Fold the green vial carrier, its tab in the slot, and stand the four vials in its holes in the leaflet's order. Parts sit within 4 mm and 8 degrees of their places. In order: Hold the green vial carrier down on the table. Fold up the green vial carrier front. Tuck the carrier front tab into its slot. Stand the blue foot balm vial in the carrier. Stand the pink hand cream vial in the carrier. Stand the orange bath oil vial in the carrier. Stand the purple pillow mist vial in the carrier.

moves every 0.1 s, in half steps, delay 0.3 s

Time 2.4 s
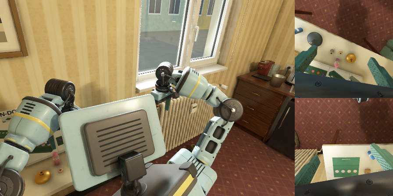C528 R521618432499600500434500425110e589592409 L429623387500600500433500425110e416604320

hold
E500492
E500472
E489454
E450462
E405478
E369493
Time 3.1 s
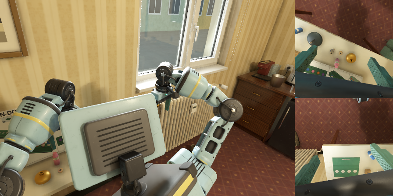C528 R521618432499600500434500425110e589592409 L429623387500600500433500425110e416605320

E351498
E390544
E438587
E477612
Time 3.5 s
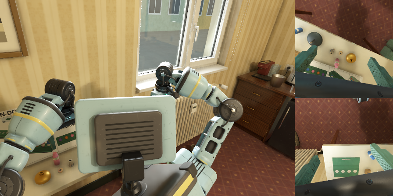C528 R521618432499600500434500425110e589592409 L429623387500600500433500425110e416605320

E493605
E498580
E499547
hold
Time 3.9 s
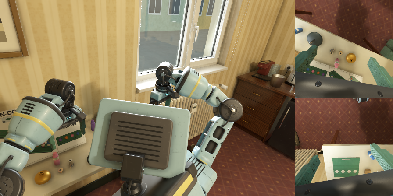C528 R521618432499600500434500425110e589592409 L429623387500600500433500425110e416604320

hold
hold
hold
hold
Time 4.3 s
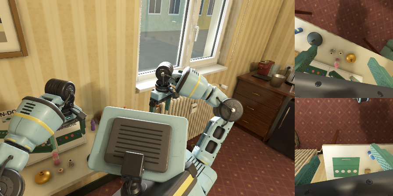C528 R521618432499600500434500425110e589592409 L429623387500600500433500425110e416604320

hold
L500498500
R502490500e504504522 L502490500e502490500
R504474497e505500540 L504474497e506474497
R504460499500500502500e503488540 L504458497e510460496
R502450500e497476531 L502448498e514454498
R500446500e494468521 L500446500e516452499
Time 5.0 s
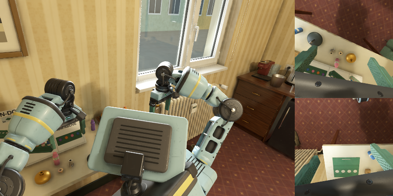C528 R521618432499600500434500425110e589593411 L429623387500600500433500425110e416604320

R498452500e495466515 L498454502e514456500
R498460500e496466511 L498462502500500502500e510460498
R498462502e497466509 L498462502e508460499
R500464502e498466511 L498462502500500500500e508460499
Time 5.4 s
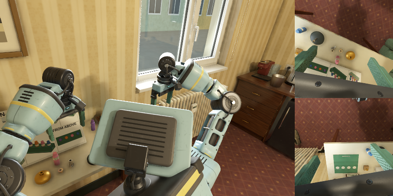C528 R521606431499600500434499425110e589588418 L430611386500600500433500425110e419594320

R498470502e498468513 L498470502e504462497
R496484503500500498500e498482513 L498486502e499476496
Re497496509
hold
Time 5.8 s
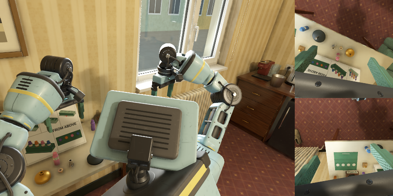C528 R521597432499600500434499425110e588580420 L429602387499600500433500425110e421585319

hold
hold
hold
R500500500 B501499499
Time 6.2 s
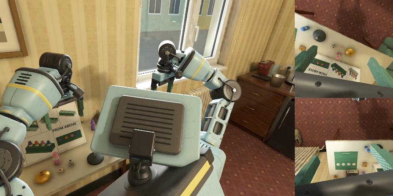C528 R520596432500600500434500425110e588578422 L429601387499600500433500426110e421582319

B503496498
B505491496
B507486494
B510481491
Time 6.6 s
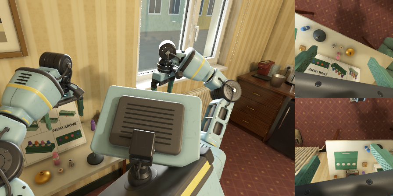C528 R521595432499600500434500425110e588578422 L429601387499600500433500426110e421582319

L500500502 B512478489
B514474487
B516471486
B517469485
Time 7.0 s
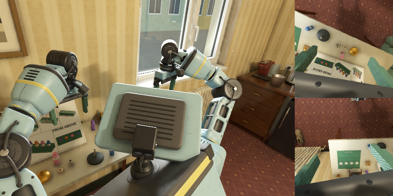C528 R524595438500600500432500426110e591578427 L432601395499600501432500427110e423582327

B518467484
B519465483
B520463483
B520462482
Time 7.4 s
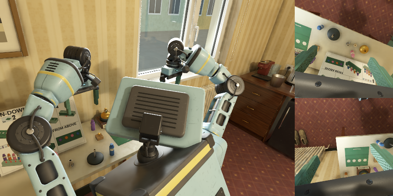C528 R533596452500600500429500429110e600578438 L439601413499600500429500430110e427582346

B520463482
B520463482
B519464483
B518466484
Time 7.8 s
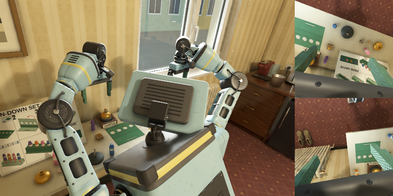C528 R545596469500600500426500433110e611578452 L449601435499600500425500434110e433582369

B517468485
B516471486
B514474487
B512478489
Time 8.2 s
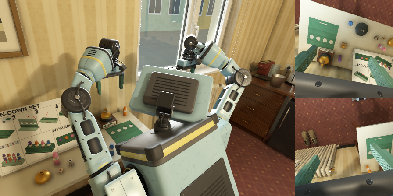C528 R558596486499600500422500437110e623578465 L460601457499600500422500438110e441582391

B510481491
B508486493
B505490495
B503495497
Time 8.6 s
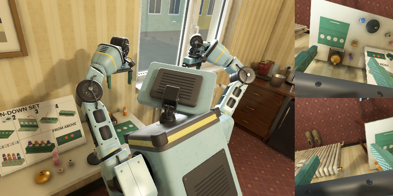C528 R568596497499600500420500440110e632578474 L469601472499600500419500441110e447582407

hold
hold
hold
hold
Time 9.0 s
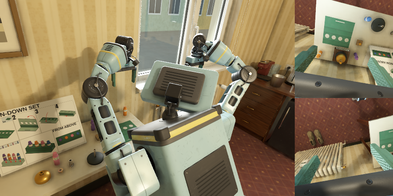C528 R572596502499600500419500441110e636578477 L473601478499600500418500442110e450582414

hold
E500495
E500478
E500452
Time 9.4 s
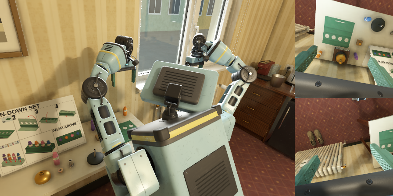C528 R572595501500600500419500441110e635578477 L473601478499600501418500442110e450582413

E502422
E547438
E596463
E637487
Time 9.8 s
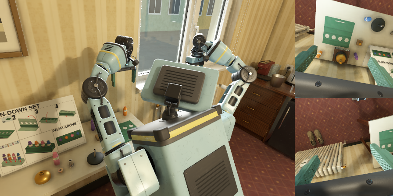C528 R572596502500600500419500441110e635578477 L473601478499600500418500442110e450582414

E654496
E657499
E650500
E633500
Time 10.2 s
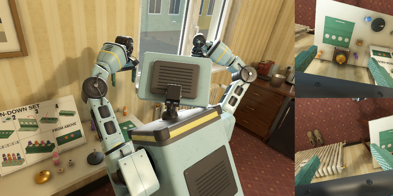C528 R572596502500600500419500441110e635578477 L473601478499600500418500442110e450582414

E610500
E580500
E547500
hold
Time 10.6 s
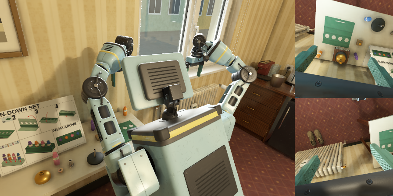C528 R572596502500600500419500441110e635578477 L473601478499600500418500442110e450582414

hold
hold
hold
hold
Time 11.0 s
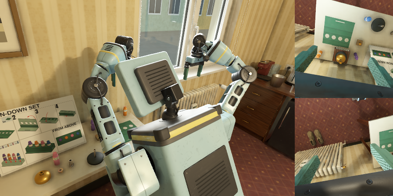C528 R572596502500600500419500441110e635578477 L473601478499600500418500442110e450582414

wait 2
Re500490487
Re499482474
Re498478470
Re497478469
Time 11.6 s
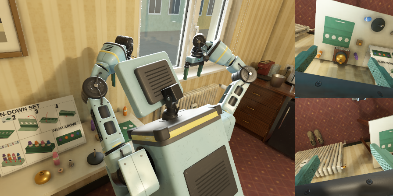C528 R572596502500600500419500441110e635578477 L473601478499600500418500442110e450582414

R499500498500500500490e495478467 L500500500500500500470
R505516503e507494478 L500510503500494500500
R516542507504500502500e530518495 L499524508500482500500
R529568512505500503500e549544508 L500538516497474500500
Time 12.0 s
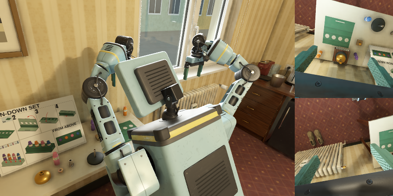C528 R572596502499600500419500442110e635574471 L473601478499600500418500442108e450582414

R537586518505500503500e560562517 L503546519497468500500
R541600520507500505500e565582523 L501552520498466501500
R545608519507500505500e567602526 L500552518500464500500
R543602519505500503500e557608527 L502548517500466500500
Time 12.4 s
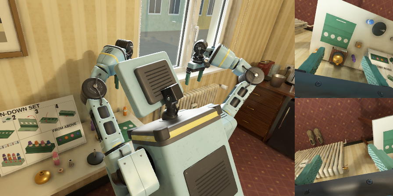C528 R576604503498600502419500442100e641577469 L473605480499600500426499433080e449583414

R536588517505500503500e544610530 L500540516499470498500
R533578514505500503500e534622534 L499536514499474498500
R526566509e520614533 L499530511500480500500
R514550507503500500500e512570514 L502524509498484501500
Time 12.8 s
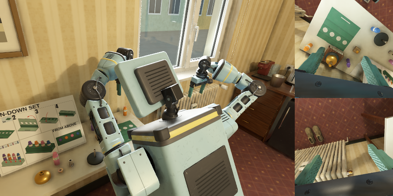C528 R586629508494600507419500441100e655598475 L473618484499600498448498415080e447587416

R510540505503500500500e515520484 L501520507498486501500
R511538504503500500500e523486459 L500518506500488500500
R511540504501500502500e521464448 L500516506500488500500
R508540503501500502500e518462450 L501518507500488500500
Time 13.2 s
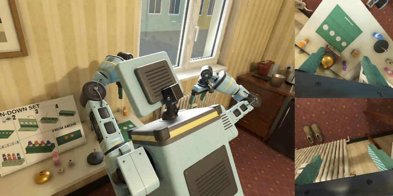C528 R590642510492599510419500441100e659620481 L473624487500600497462497408080e447589418

R476544497507500505500 L502528511500480500500
R430548486511500507500 L500542516497470500500
R426538484508500506500 L500540516497474500500
R452518491 L499524511500484500500
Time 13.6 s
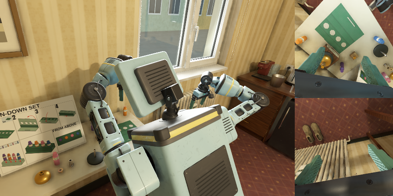C528 R591651510491599512419500441100e664615471 L473628488500600497471498404080e447591419

R474504494503500503500 L500510503500492500500
R478502493 L501508502500494500500
R478504493501500502500e457584558 L501510504500494500500
R476506494501502502500e431622573 L500512506500492500500
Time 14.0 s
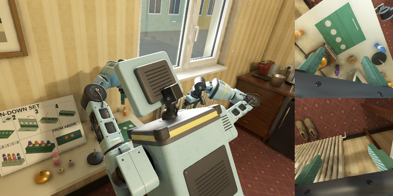C528 R579658507487598517419500441100e659623482 L473635491500600496488496401080e447593421

R478506495e426612564 L500510503500492500500
R478506495501502502500 L500508503500494500500
R476504494503500500500 L500512503500494500500
R476502494503500500500 L500510503500492500500
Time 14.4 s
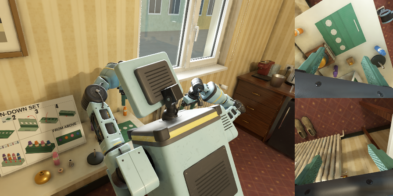C528 R574658506486597518419499441100e650641494 L473637492501600496493496400080e447595422

R467504492504500502500 L500516506500490500500
R440510485505500503500 L501526510500482500500
R416512479507500505500 L502536514499474498500
R400514475508498506500 L500544518499470498500
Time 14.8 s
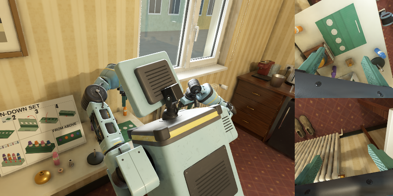C528 R568659505485597520419500442100e641649501 L473640492501600496498496400080e447595422

R386516471508498506500 L500550518498466501500
R382518470509500508500 L502548517498464501500
R379518467509500508500e374484531 L500544516497464500500
R379518467509500508500e374490519 L499540514499464498500
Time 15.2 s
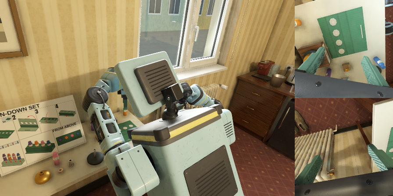C528 R550662500482595525419500441100e624649511 L473648496502600495518495402080e447599425

R378518468509500508500e370502506 L499536511500464500500
R378520468509500508500 L499536511498468501500
R379520467509498508500e386490487 L499544514498476501500
R384526466512498511500e407464487 L497550518500484500500
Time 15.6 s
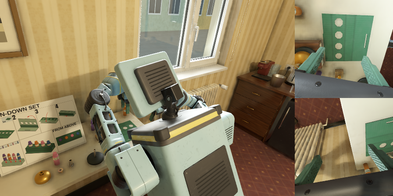C528 R523666493478592532419501442100e595647518 L473657499503600495545494411080e448603428

R395536466516500515500e419450482 L496554517
R416546467519500516500e431456480 L495554515
R439556468520498517500e443468480 L495552512
R458558473520498517500e452478481 L496546511
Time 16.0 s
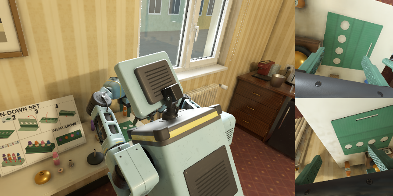C528 R501670486473588539419501441100e569644515 L473666502504600494558493419080e450608431

R476552478517500514500e457488481 L496538511
R486542483513500512500e469494485 L497534508
R492530488509498508500e478496487 L495528507
R496518493505498506500e488498492 L497522505
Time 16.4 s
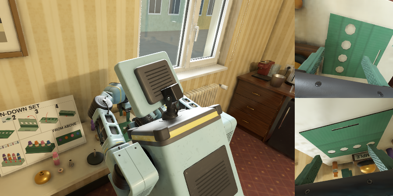C528 R487682479463578551419501441100e555636510 L472677505504600495559493419080e450614433

Re495498497 L498518504
R502502499500500500500 L500512503
hold
hold
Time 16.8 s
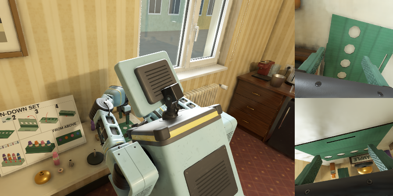C528 R485689477458571557419500441100e550635508 L471684506504600495559493419080e451618435

R500500500
hold
R502510499e499498498 L497508503
R502526496499496498500e496488498 L491520505501502502500
R500530497e495490497 L491530505503502503500
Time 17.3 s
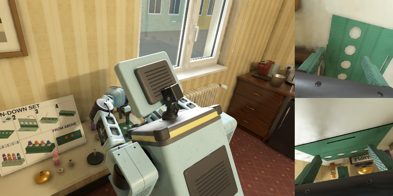C528 R485689476458571557419500441100e550634508 L471685506504600495558494419080e451619435

R500524500e497500500 L496536501
R500516500 L500528500
R502518499499500498500 L502524499
R501520502 L500516500
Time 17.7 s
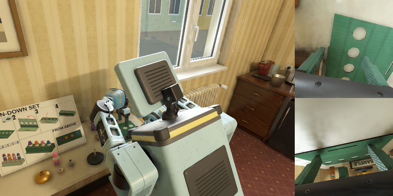C528 R485694476458571556420500440100e549633507 L469690507502600496558495418080e451622435

L502516499
L503510495
L507504489
L508498488
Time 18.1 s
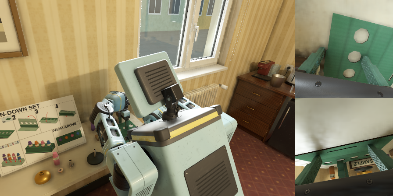C528 R485694476457570557420500440100e548633507 L470694507502600496558495418080e451624436

R503520500 L506488492
L502486499
L497496508
L495508510
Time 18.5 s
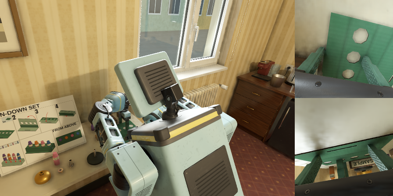C528 R485694476457570557420500440100e548633507 L470695506501600497558497418082e449623435

L497516505499500498500
L502512496e499496498
L507504489
L507494489
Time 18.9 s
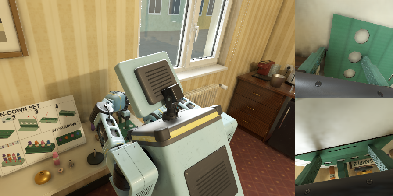C528 R485694476457570557420500440100e548633507 L470694507502600496558495418080e451624436

L505478493
L506462492
L508450488
L511448482
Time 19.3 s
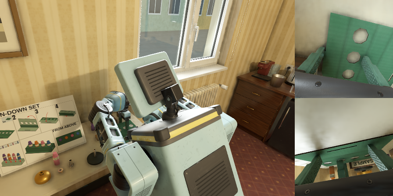C528 R485694476457570557420500440100e548633507 L470694506502600497558496418081e450622435

L514446480
L518448474
L521450469
L523454465
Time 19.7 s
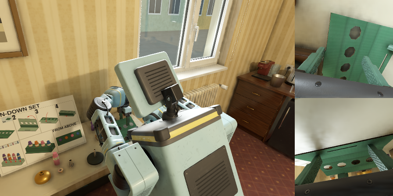C528 R485694476457570557420500440100e548633507 L472683504502600497558496418081e449616433

L524460464497500500460
L523474465503500503460
L521492469511500507460e489462475
L518502474515500511460
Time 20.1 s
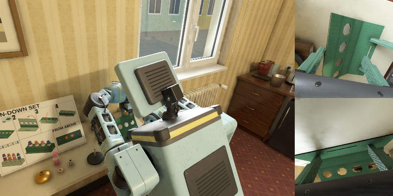C528 R485694476457570557420500440100e548633507 L476673498502600497558496418081e446609429

L515504477516500513460
L510502484512500508470
hold
L500502500
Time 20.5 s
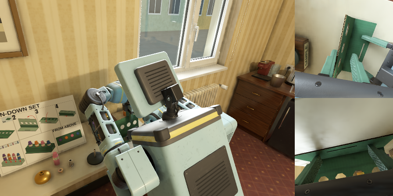C528 R485694476457570557420500440100e548633507 L481670491495600506557507418023e444601424

hold
hold
L494506508505500503500
L489510518512500508500
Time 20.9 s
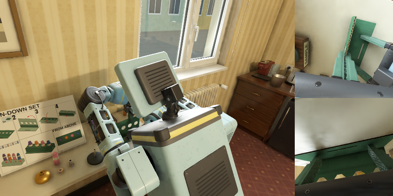C528 R485694476457570557420500440100e548633507 L482670489493599509557512419002e444598422

L489518515520502514500e499498498
L492526509526502518500e495500497
L498528504520502514500e497502500
L498530504513502510500
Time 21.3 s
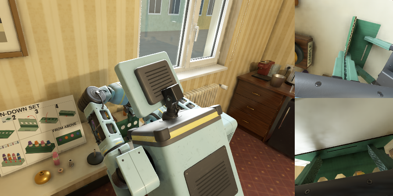C528 R485694476457570557420500440100e548633507 L481670491490599513557517420002e444597422

L489522518511502507500
L479514531511502507500
L471518540513502510500e496522511
L470526544519502513500e493532514
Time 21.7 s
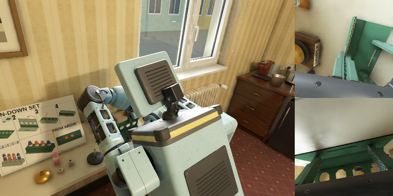C528 R485694476457570557420500440100e548633507 L480673492479594528554535424002e444596421

L473534542523500515500e497530515
L479538534524500516500
L484534524524502516500
L489528518523502515500
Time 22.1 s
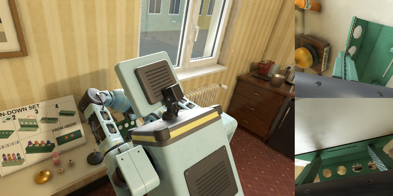C528 R485694476457570557420500440100e548633507 L475677499473589537551546427002e444600423

L493518511515502508500
L497506508504502502500
L500486500491500492500
L506468492479500484500
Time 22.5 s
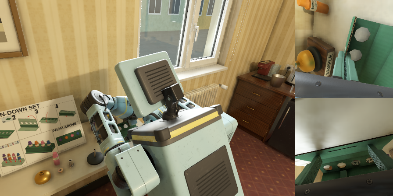C528 R485694476457570557420500440100e548633507 L472685503462577552544564437002e446604427

L511462485472500479500
L513464484472500479500
L510476487479500484500
L506486492485502489514e502496499
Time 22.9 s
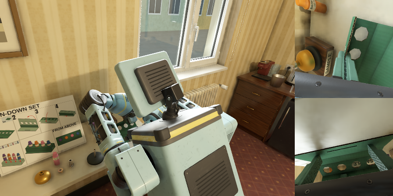C528 R485694476457570557420500440100e548633507 L473681502467583545548556432002e444603425

L503494497492502494500
L501498502497500497500
hold
L500496500499500498540
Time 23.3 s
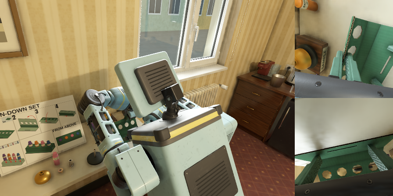C528 R485694476457570557420500440100e548633507 L475676499479593530553537424015e443602424

L502476493493500495540
L497456490488500492540
L480452501484500490500
L462458520485500489500
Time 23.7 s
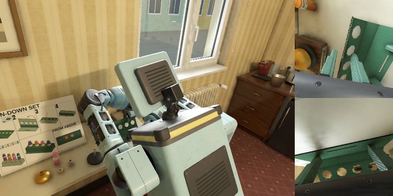C528 R485694476457570557420500440100e548633507 L475675499480594528554535423037e443602423

L446476541485500489500
L439494555485500489500
L448512553488500492500
L464524541490500495500
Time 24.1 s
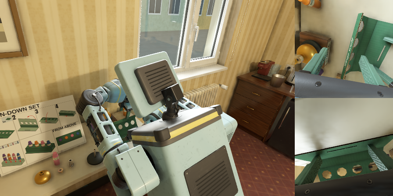C528 R485694476457570557420500440100e548633507 L471665499486597519556524421070e442601422

L489538512487500490500
L510546484481500487505
L521530466479500484500
L527510458476500484507
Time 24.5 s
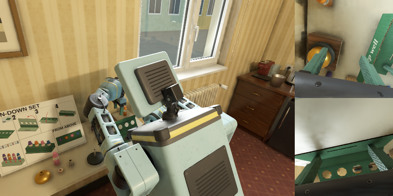C528 R485694476457570557420500440100e548633507 L460668510494599508558510419070e446610429

L532502454472500482500
L535506452469500479503
L535514449469500479500
L535522449471500478500
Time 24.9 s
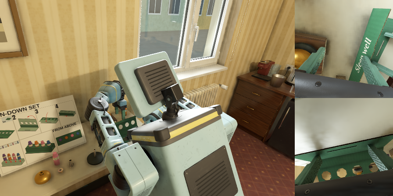C528 R485694476457570557420500440100e548633507 L465673502506599491558489419079e446615431

R503512500 L533530453474500482500e492526499
R501504502 L527536458480500486500e489520496
R501496502499500498500 L521540466488500492500e486520496
R502488499501500502500 L516542476495500497494
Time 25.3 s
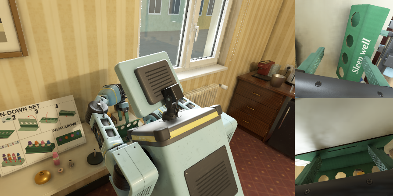C528 R485694476457570557420500440100e548633507 L474676490522593469554462425082e446620432

R508486488504500505500 L510538484
R516492476507500505500e480488486 L506534492503500503489
R516504476507500505500e473484481 L500526497507500505500
R511512482507500505500e474488482 L500518500511500507488
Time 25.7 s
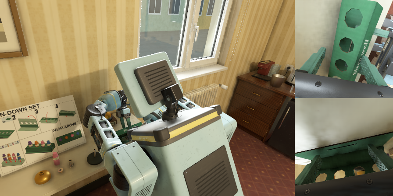C528 R485692475457570557420500440100e549632507 L478684484527588462551453428077e443625431

R506518492e482492489 L500516500513500510500
R500518497501500502500e488492492 L502512499516500513490
R500512500 L502510496519500513500
R500510500 L505510493516500510500
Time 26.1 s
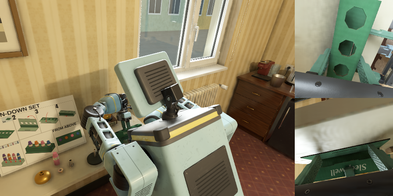C528 R488693471454566560420500440100e544630504 L479689483524591465553458426055e441626430

L502508496508500506500
hold
hold
hold
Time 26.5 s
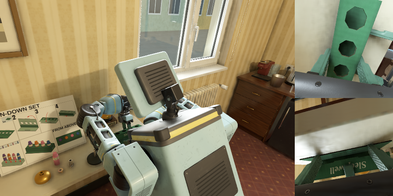C528 R489694471454564561420500440100e542628502 L479690482516596477556473422053e438622427

L502504499501500502506
L505504496505500503500
L505504493508500506500
L505504493508500506500
L506504492508502506500
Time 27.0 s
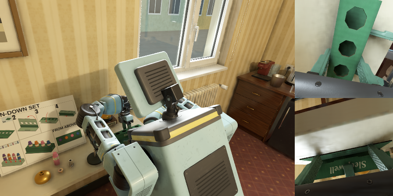C528 R489694471454564561420500440100e542628502 L479690482515597479556474421053e437621426

L505504490508502506500
L505504490508502506500
L505504490508502506500
L507504489508502506500
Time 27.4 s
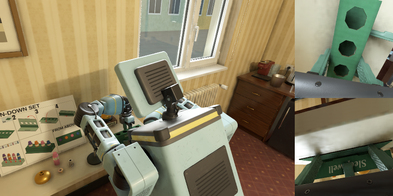C528 R489694471454564561420500440100e542628502 L480690481510598485557482420053e436619425

L508506488507502505500
L508508488505502503500
L508510488504502502500
L508514491
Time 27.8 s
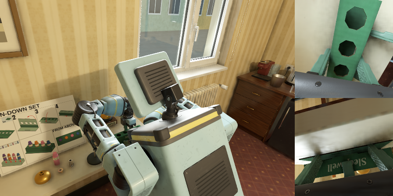C528 R489694471454564561420500440100e542628502 L481691480505600493558491419054e435616423

L508518491
L506522492495502497500
L506526492495502497506
L507528489
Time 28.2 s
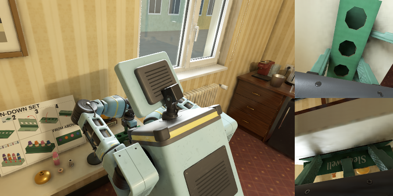C528 R489694471454564561420500440100e542628502 L481691479500600500559500419054e435614422

L507528489
L507530489
L507530489
hold
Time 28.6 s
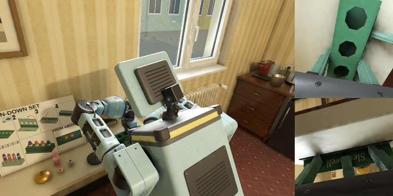C528 R489694471454564561420500440100e542628502 L481692479500600501558501419054e435615422

hold
L505528490492502497506
hold
hold
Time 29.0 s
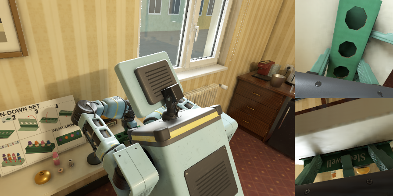C528 R489694471454564561420500440100e542628502 L481693479500600501558501419054e434615422

R498506501e500492500 L503510495496500498510
R501500502500500500500e496484495 L500500500500500500514e503492500
Re499486498 L498488507
R500498500 L500490503500500500504
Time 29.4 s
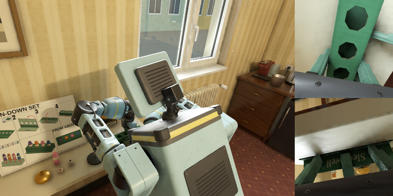C528 R489694471454564561420500440100e542628502 L481694479500600500558500419055e435616423

R500492497 L500478500
R502486496e496478493 L500456500
R507482496e499464493 L496436495500502500500e500482494
R510478497e503466495 L493426485500506500500e489460472
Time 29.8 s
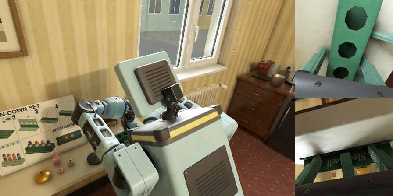C528 R489694471454564561420500440100e541626501 L482693479500600500558500419073e435614422

R516478500e510474502 L482436470500524500500
R521478503 L476450457500544500500
R522478505 L469464445500554500500
R525478505 L465470441500554500480
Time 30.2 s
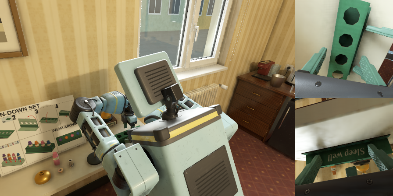C528 R490690470454564561420500440100e541620500 L481681478500600500557500418073e434608419

R525472508 L467478444500554500500
R523468512 L472488452498554501500
R515466521497500500500 L476496460498554501500
R508466528495500497500 L477502461499554498500
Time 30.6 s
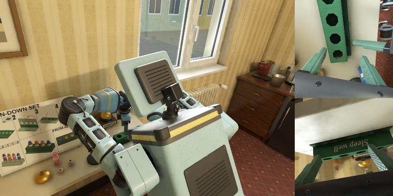C528 R495685471454564561420500440100e545616502 L474671467500600501523501403067e426604408

R496466532493500495500 L478504459499554498500e476510460
R489468533495500494500 L476504457500554500500e478510459
R486472536495500494500 L476504457500554500500e479514460
R484474537493502495460 L475506458498554501500e476516457
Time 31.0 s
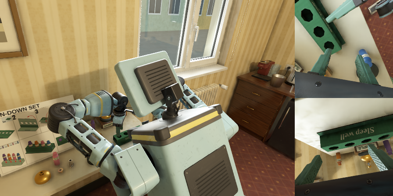C528 R499678475454566560420499440100e554610506 L469670457500600501482501402053e419607398

R484476540493502495460 L476506460498554501500e482512460
R484480540495500497460 L477506461500552500500
R483486541492500494500 L480504467500542500500
R482494544489500491500 L486504475500530500500
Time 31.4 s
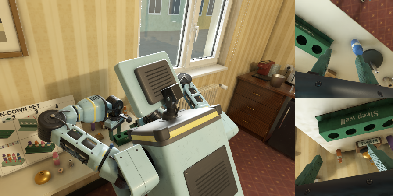C528 R496671482457570557420500440091e564606508 L464671447500600500444500417053e414610389

R482498544488500492500 L494502487500518500500
R484502543488500492500
R482504544488500492500e511504504
R482506544491502492500
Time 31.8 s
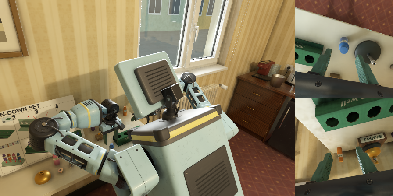C528 R492668492461576552420500440051e570606510 L460672440500600501420500440053e410613381

R484504543491502492500
R483506541488500492500
R481504543489500493500
R482504544491500492500
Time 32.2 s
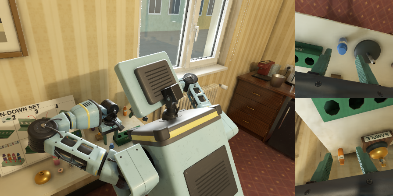C528 R488669501466582546420500441051e573607512 L460672440500600500419500442053e410613380

R483504541491500492500
R483506541489500493500
R484506540489500493500
R483504538491500492500
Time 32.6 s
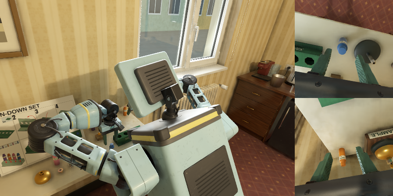C528 R484669511471587539419500441051e572610512 L460672440500600500419500442053e410613380

R486504536492500494500
R487504534492500494500
R486502533492502494500
R486502530492502494500
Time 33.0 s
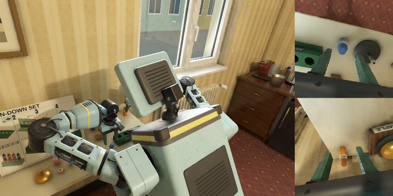C528 R480670519475591533419499441051e569613512 L460672440500600500419500442053e410613380

R487504527493500495500
R489502528493500495500
R490502525495500497500
R490502522495500497500
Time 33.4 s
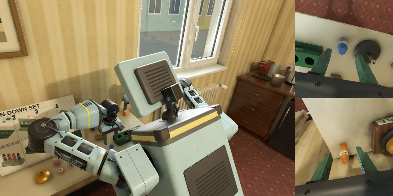C528 R477671527481595526419500441051e564615512 L460672440500600500419500442053e410613380

R491502521495500497500
R493502519495500497500
R493502516497500497500
R492502515497500497500
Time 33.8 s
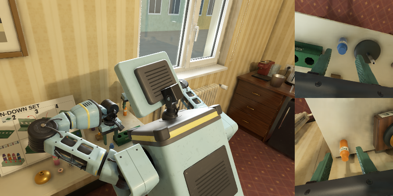C528 R474671533484596522419500441051e559618510 L460672440500600500419500442053e410613380

R495502512496500498500
R496502511496500498500
R496500511
R495500510499500498500
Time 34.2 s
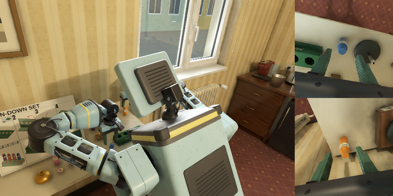C528 R473672537486597519419500441051e555619509 L460672440500600500419500442053e410613380

hold
hold
hold
R523498496499502498493 L504520502500500500492
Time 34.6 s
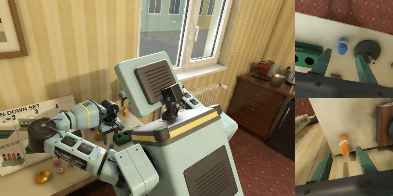C528 R472672539487598517419500441051e552620507 L460672440500600500419500442053e410613380

R545494488497500497500 L507540505
R565492481495500497500e566480528 L507546505e502512514
R577492476495500497500e579480525 L504542502e499514511
R591490474493500495500e589484524 L502534499e498516507
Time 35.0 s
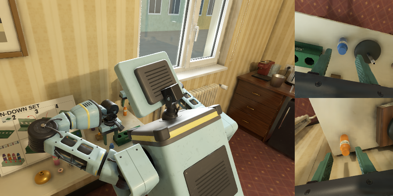C528 R473672539488598516419500442044e554620508 L460673440500600500419500442046e410614381

R603490470492500494500e599486520 L500526497500500500466
R609490467492500494500 L500512500
R609490467491500492500
R603490470489500493500
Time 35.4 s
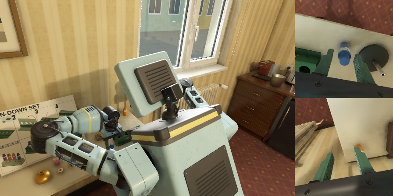C528 R490670534491599513419500442044e571616514 L461683440500600500419500442045e410617383

R596492470492500494500 L498496501
R586492474492500494500 L498476501
R575490477493500495500e566498491 L501452502
R562492481493500495500e555496490 L512432514
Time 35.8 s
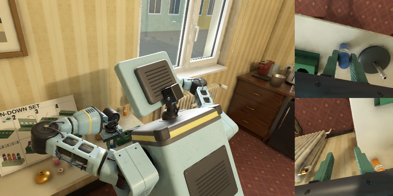C528 R513668527495600506419500442044e593615516 L461684440500600500419500442026e410618383

R552494484 L525426532
R542498488496500495500 L546446563
R532500491 L563476589e552474600
R516500497 L573494601e564484611
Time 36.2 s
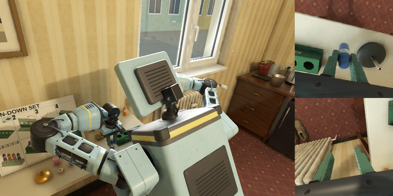C528 R530666521498600502419500441044e608615514 L462675442500600500419500442026e411614384

L574498602e569492605
L572500599e574496595
R500500500 L568500595
L562502584
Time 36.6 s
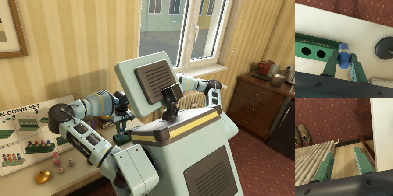C528 R537666519500600500419500442044e613616513 L472667456500600500419500442026e421608403

L552502574
L541508560
L531514545
L518522527
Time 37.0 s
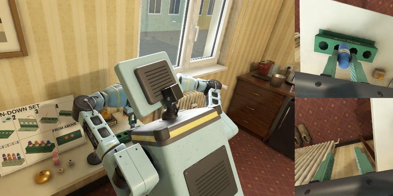C528 R537666519500600500419500441044e613616513 L487667477500600500419500442026e437608422

L508524512
L501516504
hold
hold
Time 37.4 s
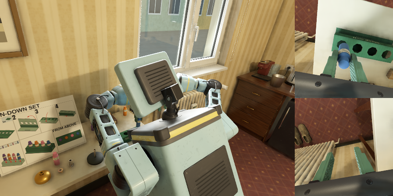C528 R537666519500600500419500441044e613616513 L496669489500600500419500442026e447611430

L500500500
hold
L501506502
L500512503
L500516503
L501518502
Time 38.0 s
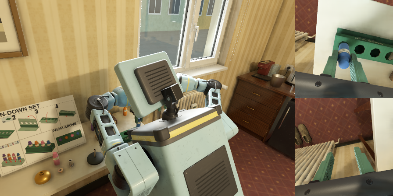C528 R537666519500600500419500441044e613616513 L496672490500600501419500442026e447612431

L500512500
hold
hold
hold
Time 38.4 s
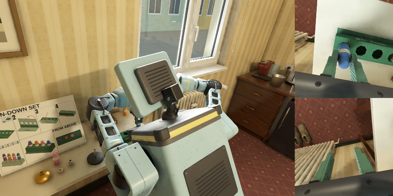C528 R537666519500600500419500441044e613616513 L496675490500600500419500442026e447614431

R493500501500500500507 L500512500
R485502505 L500524500
R480502507501500502500 L500530500e502512506
R478502505 L500528500e504506505
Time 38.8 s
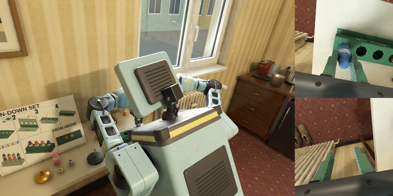C528 R537666519500600500419500442044e613616513 L496676490500600501419500442026e447615431

R477502507501500502500 L500522500
R475502508501500502500 L500514500499500498513
R471502509503500503500 L500508500
R468504509e474492504 L500500500500500500500
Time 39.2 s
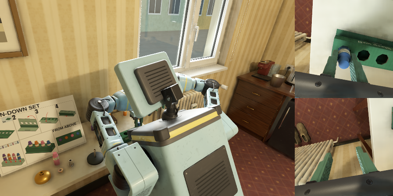C528 R532666521499600501419500442051e610616514 L496682490500600500419500442026e447617432

R467504510504500502500 L500478500
R464504510504500502500 L499454498
R462504511503500503500 L489436493
R461502513503500503500 L474430485
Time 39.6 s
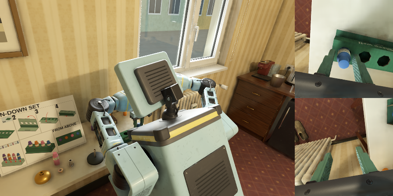C528 R527667522498600502419500442051e604615515 L496684490500600500419500442039e447617432

R458504512504500502500 L443454464
R455504512504500502500 L415486444500500500514
R455504512503500503500 L402502434
R456504514503500503500 L402502434e423498419
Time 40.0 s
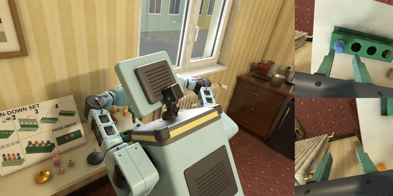C528 R518668525496600505419500442051e597615516 L492670488500600500419500442039e445611429

R456504514505500503500 L402502434e431498417
R456504514 L400502436e436506413
R456504514503500503500 L399502434e442512410
R456506514503500503500 L399504434e448514405
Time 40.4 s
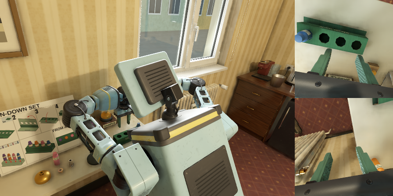C528 R508669528495600507419500442051e588615516 L471669474500600501419501442053e428610413

R458504512505500503500 L402504434e457514407
R459504511 L402502434e465516406
R462504511503500503500 L400502436e472514406
R464504510503500503500 L401504437
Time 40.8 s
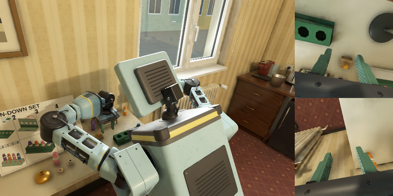C528 R498669531493599510419500442051e579616515 L449670459500600500419501442053e414612393

R465502511 L403502436
R467502510503500503500 L400502436
R468504509 L404502437
R471504509504500502500 L408502439e500516432
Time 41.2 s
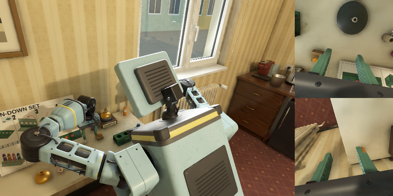C528 R491670533491599512419500442051e571617514 L430671446501600500419501442053e408616372

R472502508 L418502447e503508442
R474502507 L427502455
R475504508501500502500 L438502461
R477502507503500503500 L449502468
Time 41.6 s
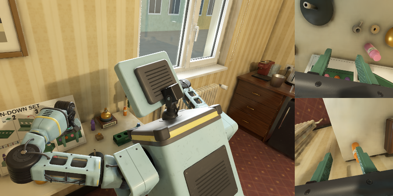C528 R484671536490599514419500442051e564618512 L409671432501600500419500442053e407621355

R478502505 L459500474501500502500
R481502506 L468500478
R484502506501500502500 L481500487
R485502505
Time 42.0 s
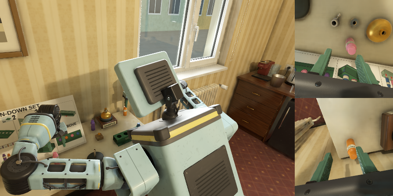C528 R477671537489598515419500442051e559619510 L394672422501600500419500442053e407623347

R488502505 L500500500
R489500502
R490500503503500500500
R490500503
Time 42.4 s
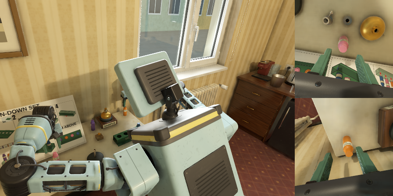C528 R474672538488598516419499442051e555619509 L390672420500600500419500442053e408624345

R494502502
hold
hold
hold
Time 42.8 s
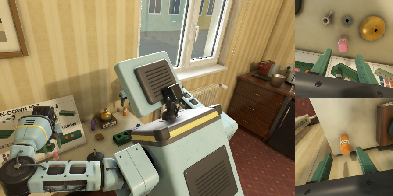C528 R472672539488598517419500442051e552620507 L390672420500600500419500442053e408624345

L506520498500500500492
L510538497
L509546498
L503544500
L500536500
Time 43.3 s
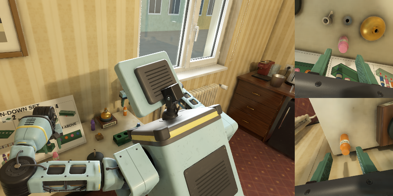C528 R472672539488598517419500442051e552620507 L390672420500600500419500442052e408625344

L500526500500500500466
hold
L500504500
hold
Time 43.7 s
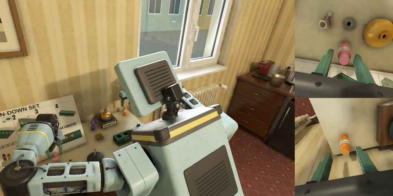C528 R472672539488598517419500442051e552620507 L392683419500600500419500442045e407628344

L500498500
L500478500
L500454500e503480500
L500430500
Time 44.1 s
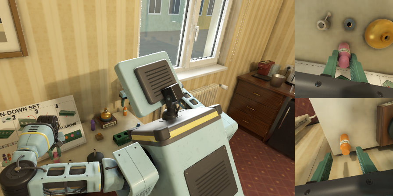C528 R472672539488598517419500442051e552620507 L392684419500600500419500442026e407628344

L503416503
L520410514
L542416527
R500500500 L570446545
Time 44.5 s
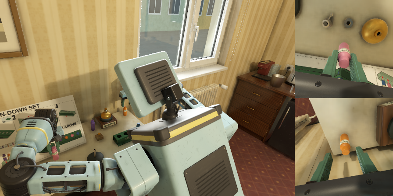C528 R472672539488598517419500442051e552620507 L392675419500600500419500442026e408625344

L590478559e499472554
L597496564e501470562
L597500564e503472568
L597500564e507474576
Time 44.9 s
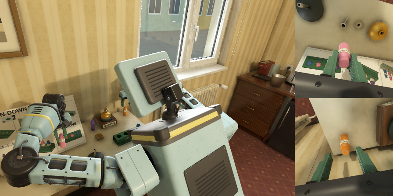C528 R472672539488598517419500442051e552620507 L401658425500600500419500442026e407619350

L598500566e511476580
L600500567e515480585
L598500566e523478591
L597502564e529478589
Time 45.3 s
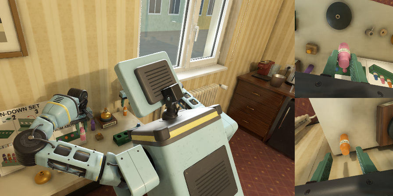C528 R472672539488598517419500442051e552620507 L425658442500600500419500442026e408613365

L597500564e537478592
L598500566e543482593
L598498566e550484592
L598500566e557488591
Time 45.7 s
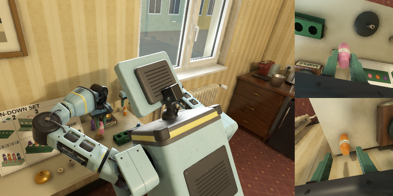C528 R472672539488598517419500442051e552620507 L444658455500600500419500442026e413608384

L596500563500500500500e563490586
L592502561e564496577
L584504557e564498569
L565522545e550510555
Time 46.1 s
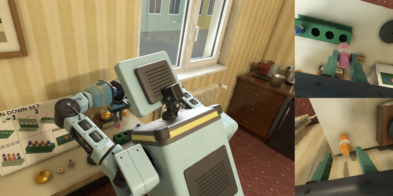C528 R472672539488598517419500442051e552620507 L466658469500600500419500442026e424604405

L544542530e531516536
L523552515
L507550505
L500540500
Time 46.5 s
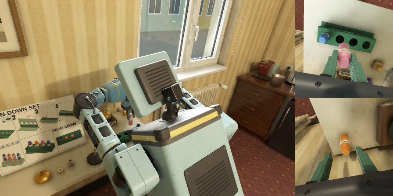C528 R472672539488598517419500442051e552620507 L485661482499600500419499442026e437604420

L499528498
L498514501
hold
hold
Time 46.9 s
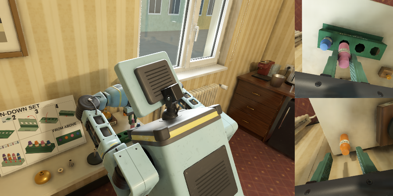C528 R472672539488598517419500442051e552620507 L487671483500600500419500442026e439609424

hold
L499506498
L499512498
L499516498
L500516500
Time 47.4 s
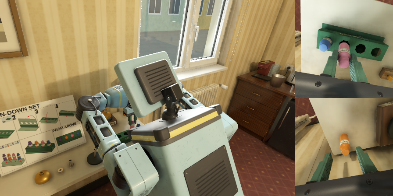C528 R472672539488598517419500442051e552620507 L487672484500600500419500442026e438610424

L500512500
hold
hold
hold
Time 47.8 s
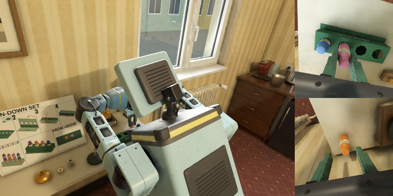C528 R472672539488598517419500442051e552620507 L486675483500600500419500442026e438612424

R492518507500500500492 L500512500
R485538513 L501524502
R486548512 L500530500
R491544508 L500528500
R495536507 L500520500
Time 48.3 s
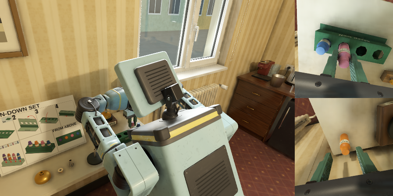C528 R471673540488598517419500442046e551621507 L486677483499600500419500442026e438612424

R495526504500500500466 L500514500499500498513
R498514501 L500508500
hold
hold
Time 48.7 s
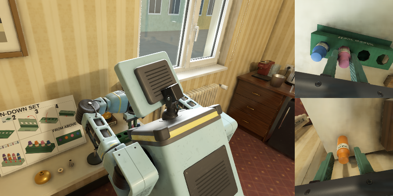C528 R469682542488598517419500442043e548626506 L486682483499600500419500442026e438615425

R500498500 L500496500
R500482500 L500476500
R500462500 L497454500e499472490
R500442500 L489434493e496462483
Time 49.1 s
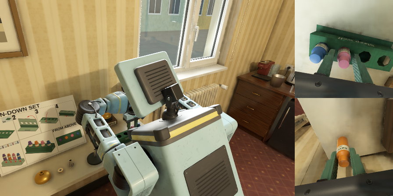C528 R469684542488598517419500442025e547627505 L487684483500600500419500442039e437616425

R500432497 L474428482e484458469
R501420492 L444452459
R503414479 L414478439501500502507
R505434448e527452501 L403494430
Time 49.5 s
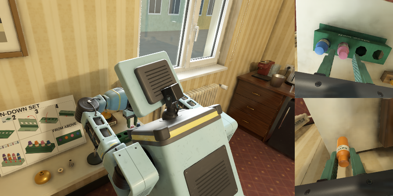C528 R469679542488598517419500442025e547624505 L486677483500600500419500442039e437611423

R510458423500500500500 L402494429
R514480409 L407494432e442506408
R515494403 L411494436e453506411
R513500399 L419494443e464508421
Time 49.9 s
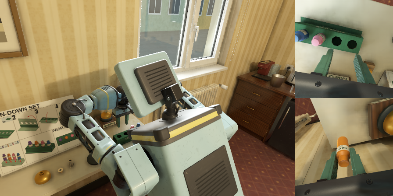C528 R469660536488598517419500442025e549614504 L469668471500600501419500442046e425608408

R514500396500500500500 L429496451e471510430
R515500398 L441496459e479510442
R515500398 L452498465e485508452
R513500399 L462498474e490506464
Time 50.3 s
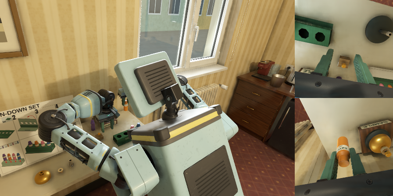C528 R472658515488598517419500442025e556608506 L450666457500600501419500442046e414610388

R512502403 L470498481e493504474
R511508414 L485498489
R510516426
R507532449
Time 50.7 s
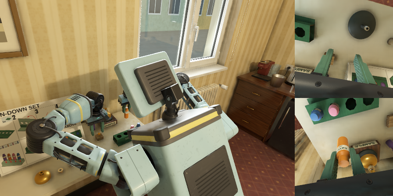C528 R476658496488598517419500442025e557604505 L440666450500600500419500442046e410612377

R503546473
R501550489500500500500
R500542497
R500532500 L500500500
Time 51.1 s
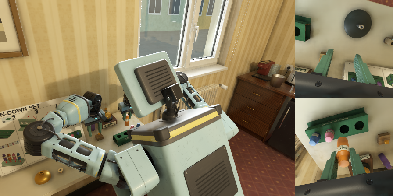C528 R478660478488598517419500442025e553603502 L437666448500600500419500442046e409612375

R500522500
R500512500
hold
hold
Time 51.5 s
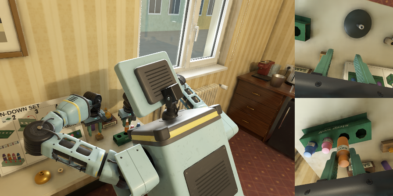C528 R478671476488598517419500442025e552608503 L437666448500600500419500442046e409612375

hold
R494504500
R492512499500498500500
R493518501e496502498
R497518500
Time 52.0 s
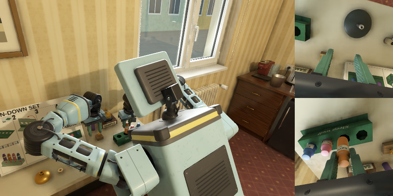C528 R478672476488598517419500442025e552608504 L437666448500600500419500442046e409612376

hold
hold
R500500500
hold
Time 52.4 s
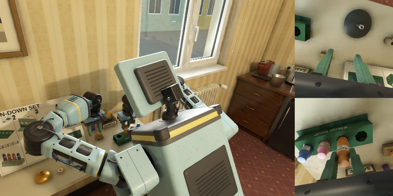C528 R477675476488598517419500441025e550609503 L437666448500600500419500442046e409612376

R500502500 L498500504500500500507
R500512500 L491504523
R498524501 L482506547
R498530501 L475510572
R500528500 L469512587e520500570
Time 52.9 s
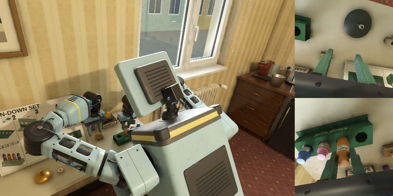C528 R477676475488598517419500441025e550610503 L437666448500600500419500442047e410612376

R500522500 L466514598
R500516500501498502513 L462512603
L466514598502500499500
R501498502500500500500 L469512587
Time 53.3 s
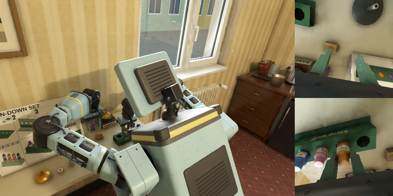C528 R477681476488598517419500441025e549613504 L432667460500600500419500442053e412613388

R500478500 L472510572
R500458500 L477508559
R505440503 L484506546
R515430511497500500500 L487504534
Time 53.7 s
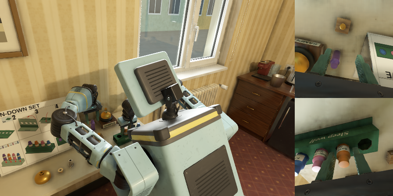C528 R477684476488598517420500440038e549613504 L425670481501600499419500442053e420616406

R542446530493500495500 L493502519
R570470551489500491500e571492531
R579486559487500490500e582502535
R577492556487500490507e579508530
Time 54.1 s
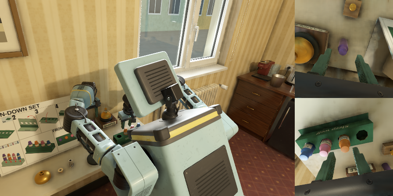C528 R478672477488598516420500440038e552608504 L420672493501600500419500442053e427619416

R567494548489500491500e566508522
R558494543491500492500e558506516
R548496535492500494500
R540496529493500495500
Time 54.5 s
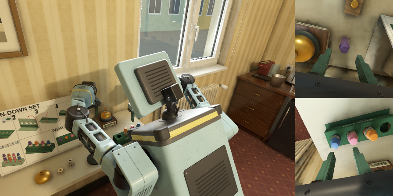C528 R492667487493599509420500440038e569608511 L420672494500600500419500442053e428619417

R529496522496500495500
R521498516496500495500
R512498508
hold
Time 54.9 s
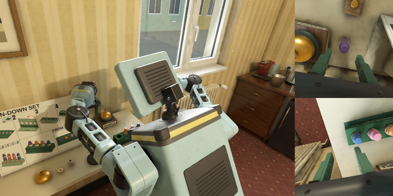C528 R505666496498600501420499440045e581610514 L420672494500600500419500442053e428619417

R500500500
hold
L500504500500500500492
L502520499
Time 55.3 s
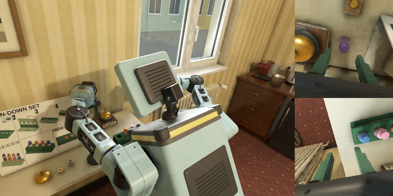C528 R508666498500600500420500440045e583610514 L420672494500600500419500442053e428619417

L503538497
L503546497
L503544497
L503534497
L502524499500500500466
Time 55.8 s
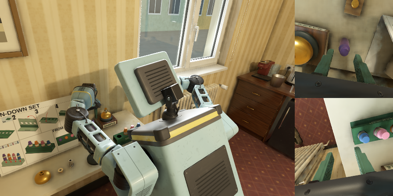C528 R508666498500600500420500440045e583610514 L420676493500600500419500442045e427621417

L500514500
L500504500
hold
L500496500
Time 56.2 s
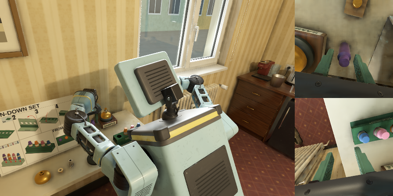C528 R508666498500600500420500440045e583610514 L420683493500600500419500442044e426625416

L500476500e503482500
L500450500e506466500
L500428500e509462498
L506414498
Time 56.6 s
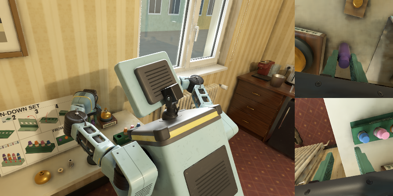C528 R508666498500600500420500440045e583610514 L420684493500600500419500442026e426625416

L527410485
L552416471
L580448458
L598480448
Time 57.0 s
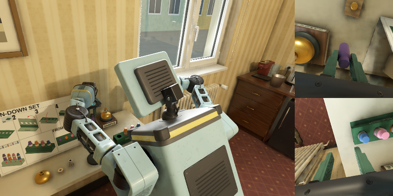C528 R508666498500600500420500440045e583610514 L421670493500600500419500442026e427617416

L608498444
L609500443499498498500e492478475
L605502444e500476484
L595504451
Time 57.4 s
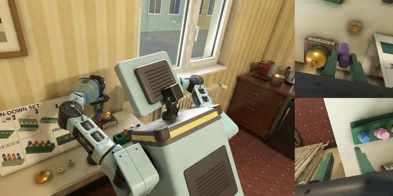C528 R508666498500600500420500440045e583610514 L434658486500600500419500442026e424609409

L577522461
L555542472
L531554484
L512552495
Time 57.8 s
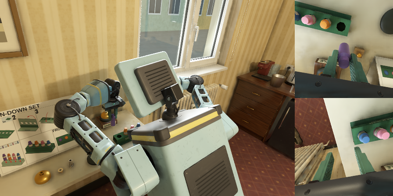C528 R508666498500600500420500440045e583611514 L460658473500600501419500441026e424605405

L503542500
L500530500
L500516500
Le504492502
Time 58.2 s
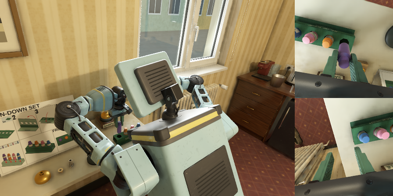C528 R508666498500600500420500440045e583610514 L467668469500600500419500441026e423609406

hold
hold
L497506500
L497512500
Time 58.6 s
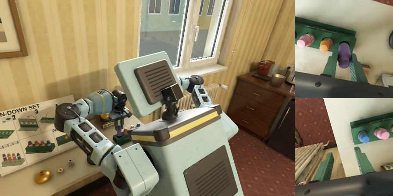C528 R508666498500600500420500440045e583610514 L467672469500600500419500441026e423610407

L500516500500502500500
L500516500
L500510500
L500504500
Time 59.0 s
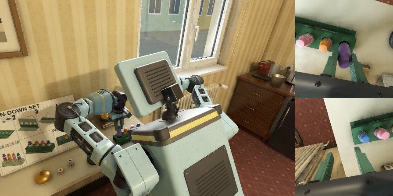C528 R508666498500600500420500440045e583610514 L467673469500600500419500441026e423610407

hold
hold
L500512500
L500524500
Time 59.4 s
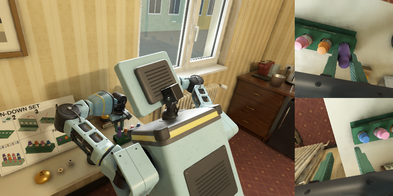C528 R508666498500600500420500440045e583610514 L467676469500600500419500442026e422611407

L500530500
L500528500
L500522500
L500516500500500500513
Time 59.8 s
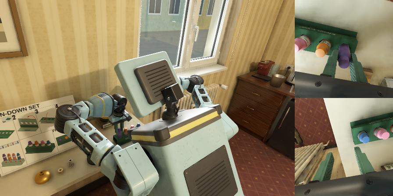C528 R508666498500600500420500440045e583610514 L467678469500600500419500442026e422613407

hold
hold
hold
L500496500
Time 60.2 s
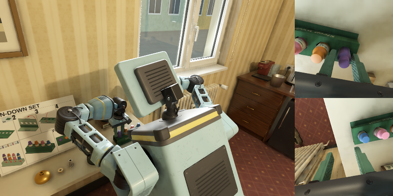C528 R508666498500600500420500440045e583610514 L467683469500600500419500442034e422615408

L500476500
L500452500
L495432494
L487424482e498458473
L474434464e486466456
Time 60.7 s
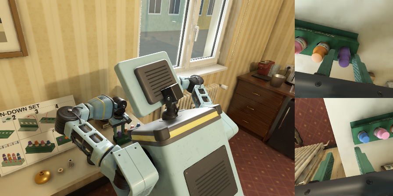C528 R508666498500600500420500440045e583610514 L467682469500600500419500442039e422615408

L464454449500500500507e476482444
L464468449e477488446
L469476458
L478482469498500501500
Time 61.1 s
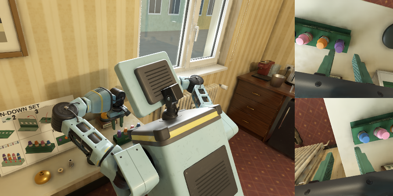C528 R508666499500600500420500440045e583610514 L464667465500600500419500442039e420607401

L483488477
L492494488
hold
L500500500
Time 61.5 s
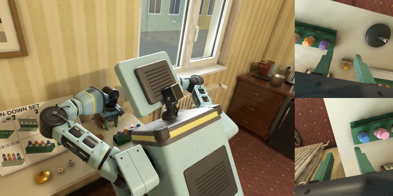C528 R508666498500600500420500440045e583610514 L458661456500600500419501442046e416606391

hold
hold
hold
hold
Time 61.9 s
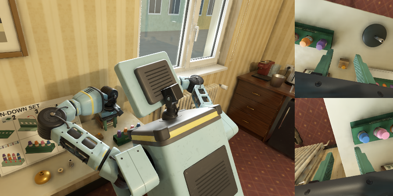C528 R508666498500600500420500440045e583610514 L457660454500600500419500442046e415606389

hold
hold
hold
hold
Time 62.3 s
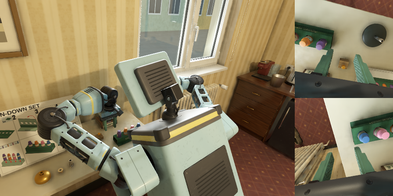C528 R508666498500600500420500440045e583610514 L457660454500600500419500442046e415606389

hold
hold
hold
hold
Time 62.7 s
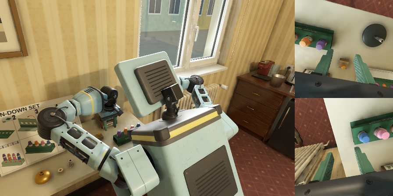C528 R508666498500600500420500440045e583610514 L457660454500600500419500442046e415606389

done
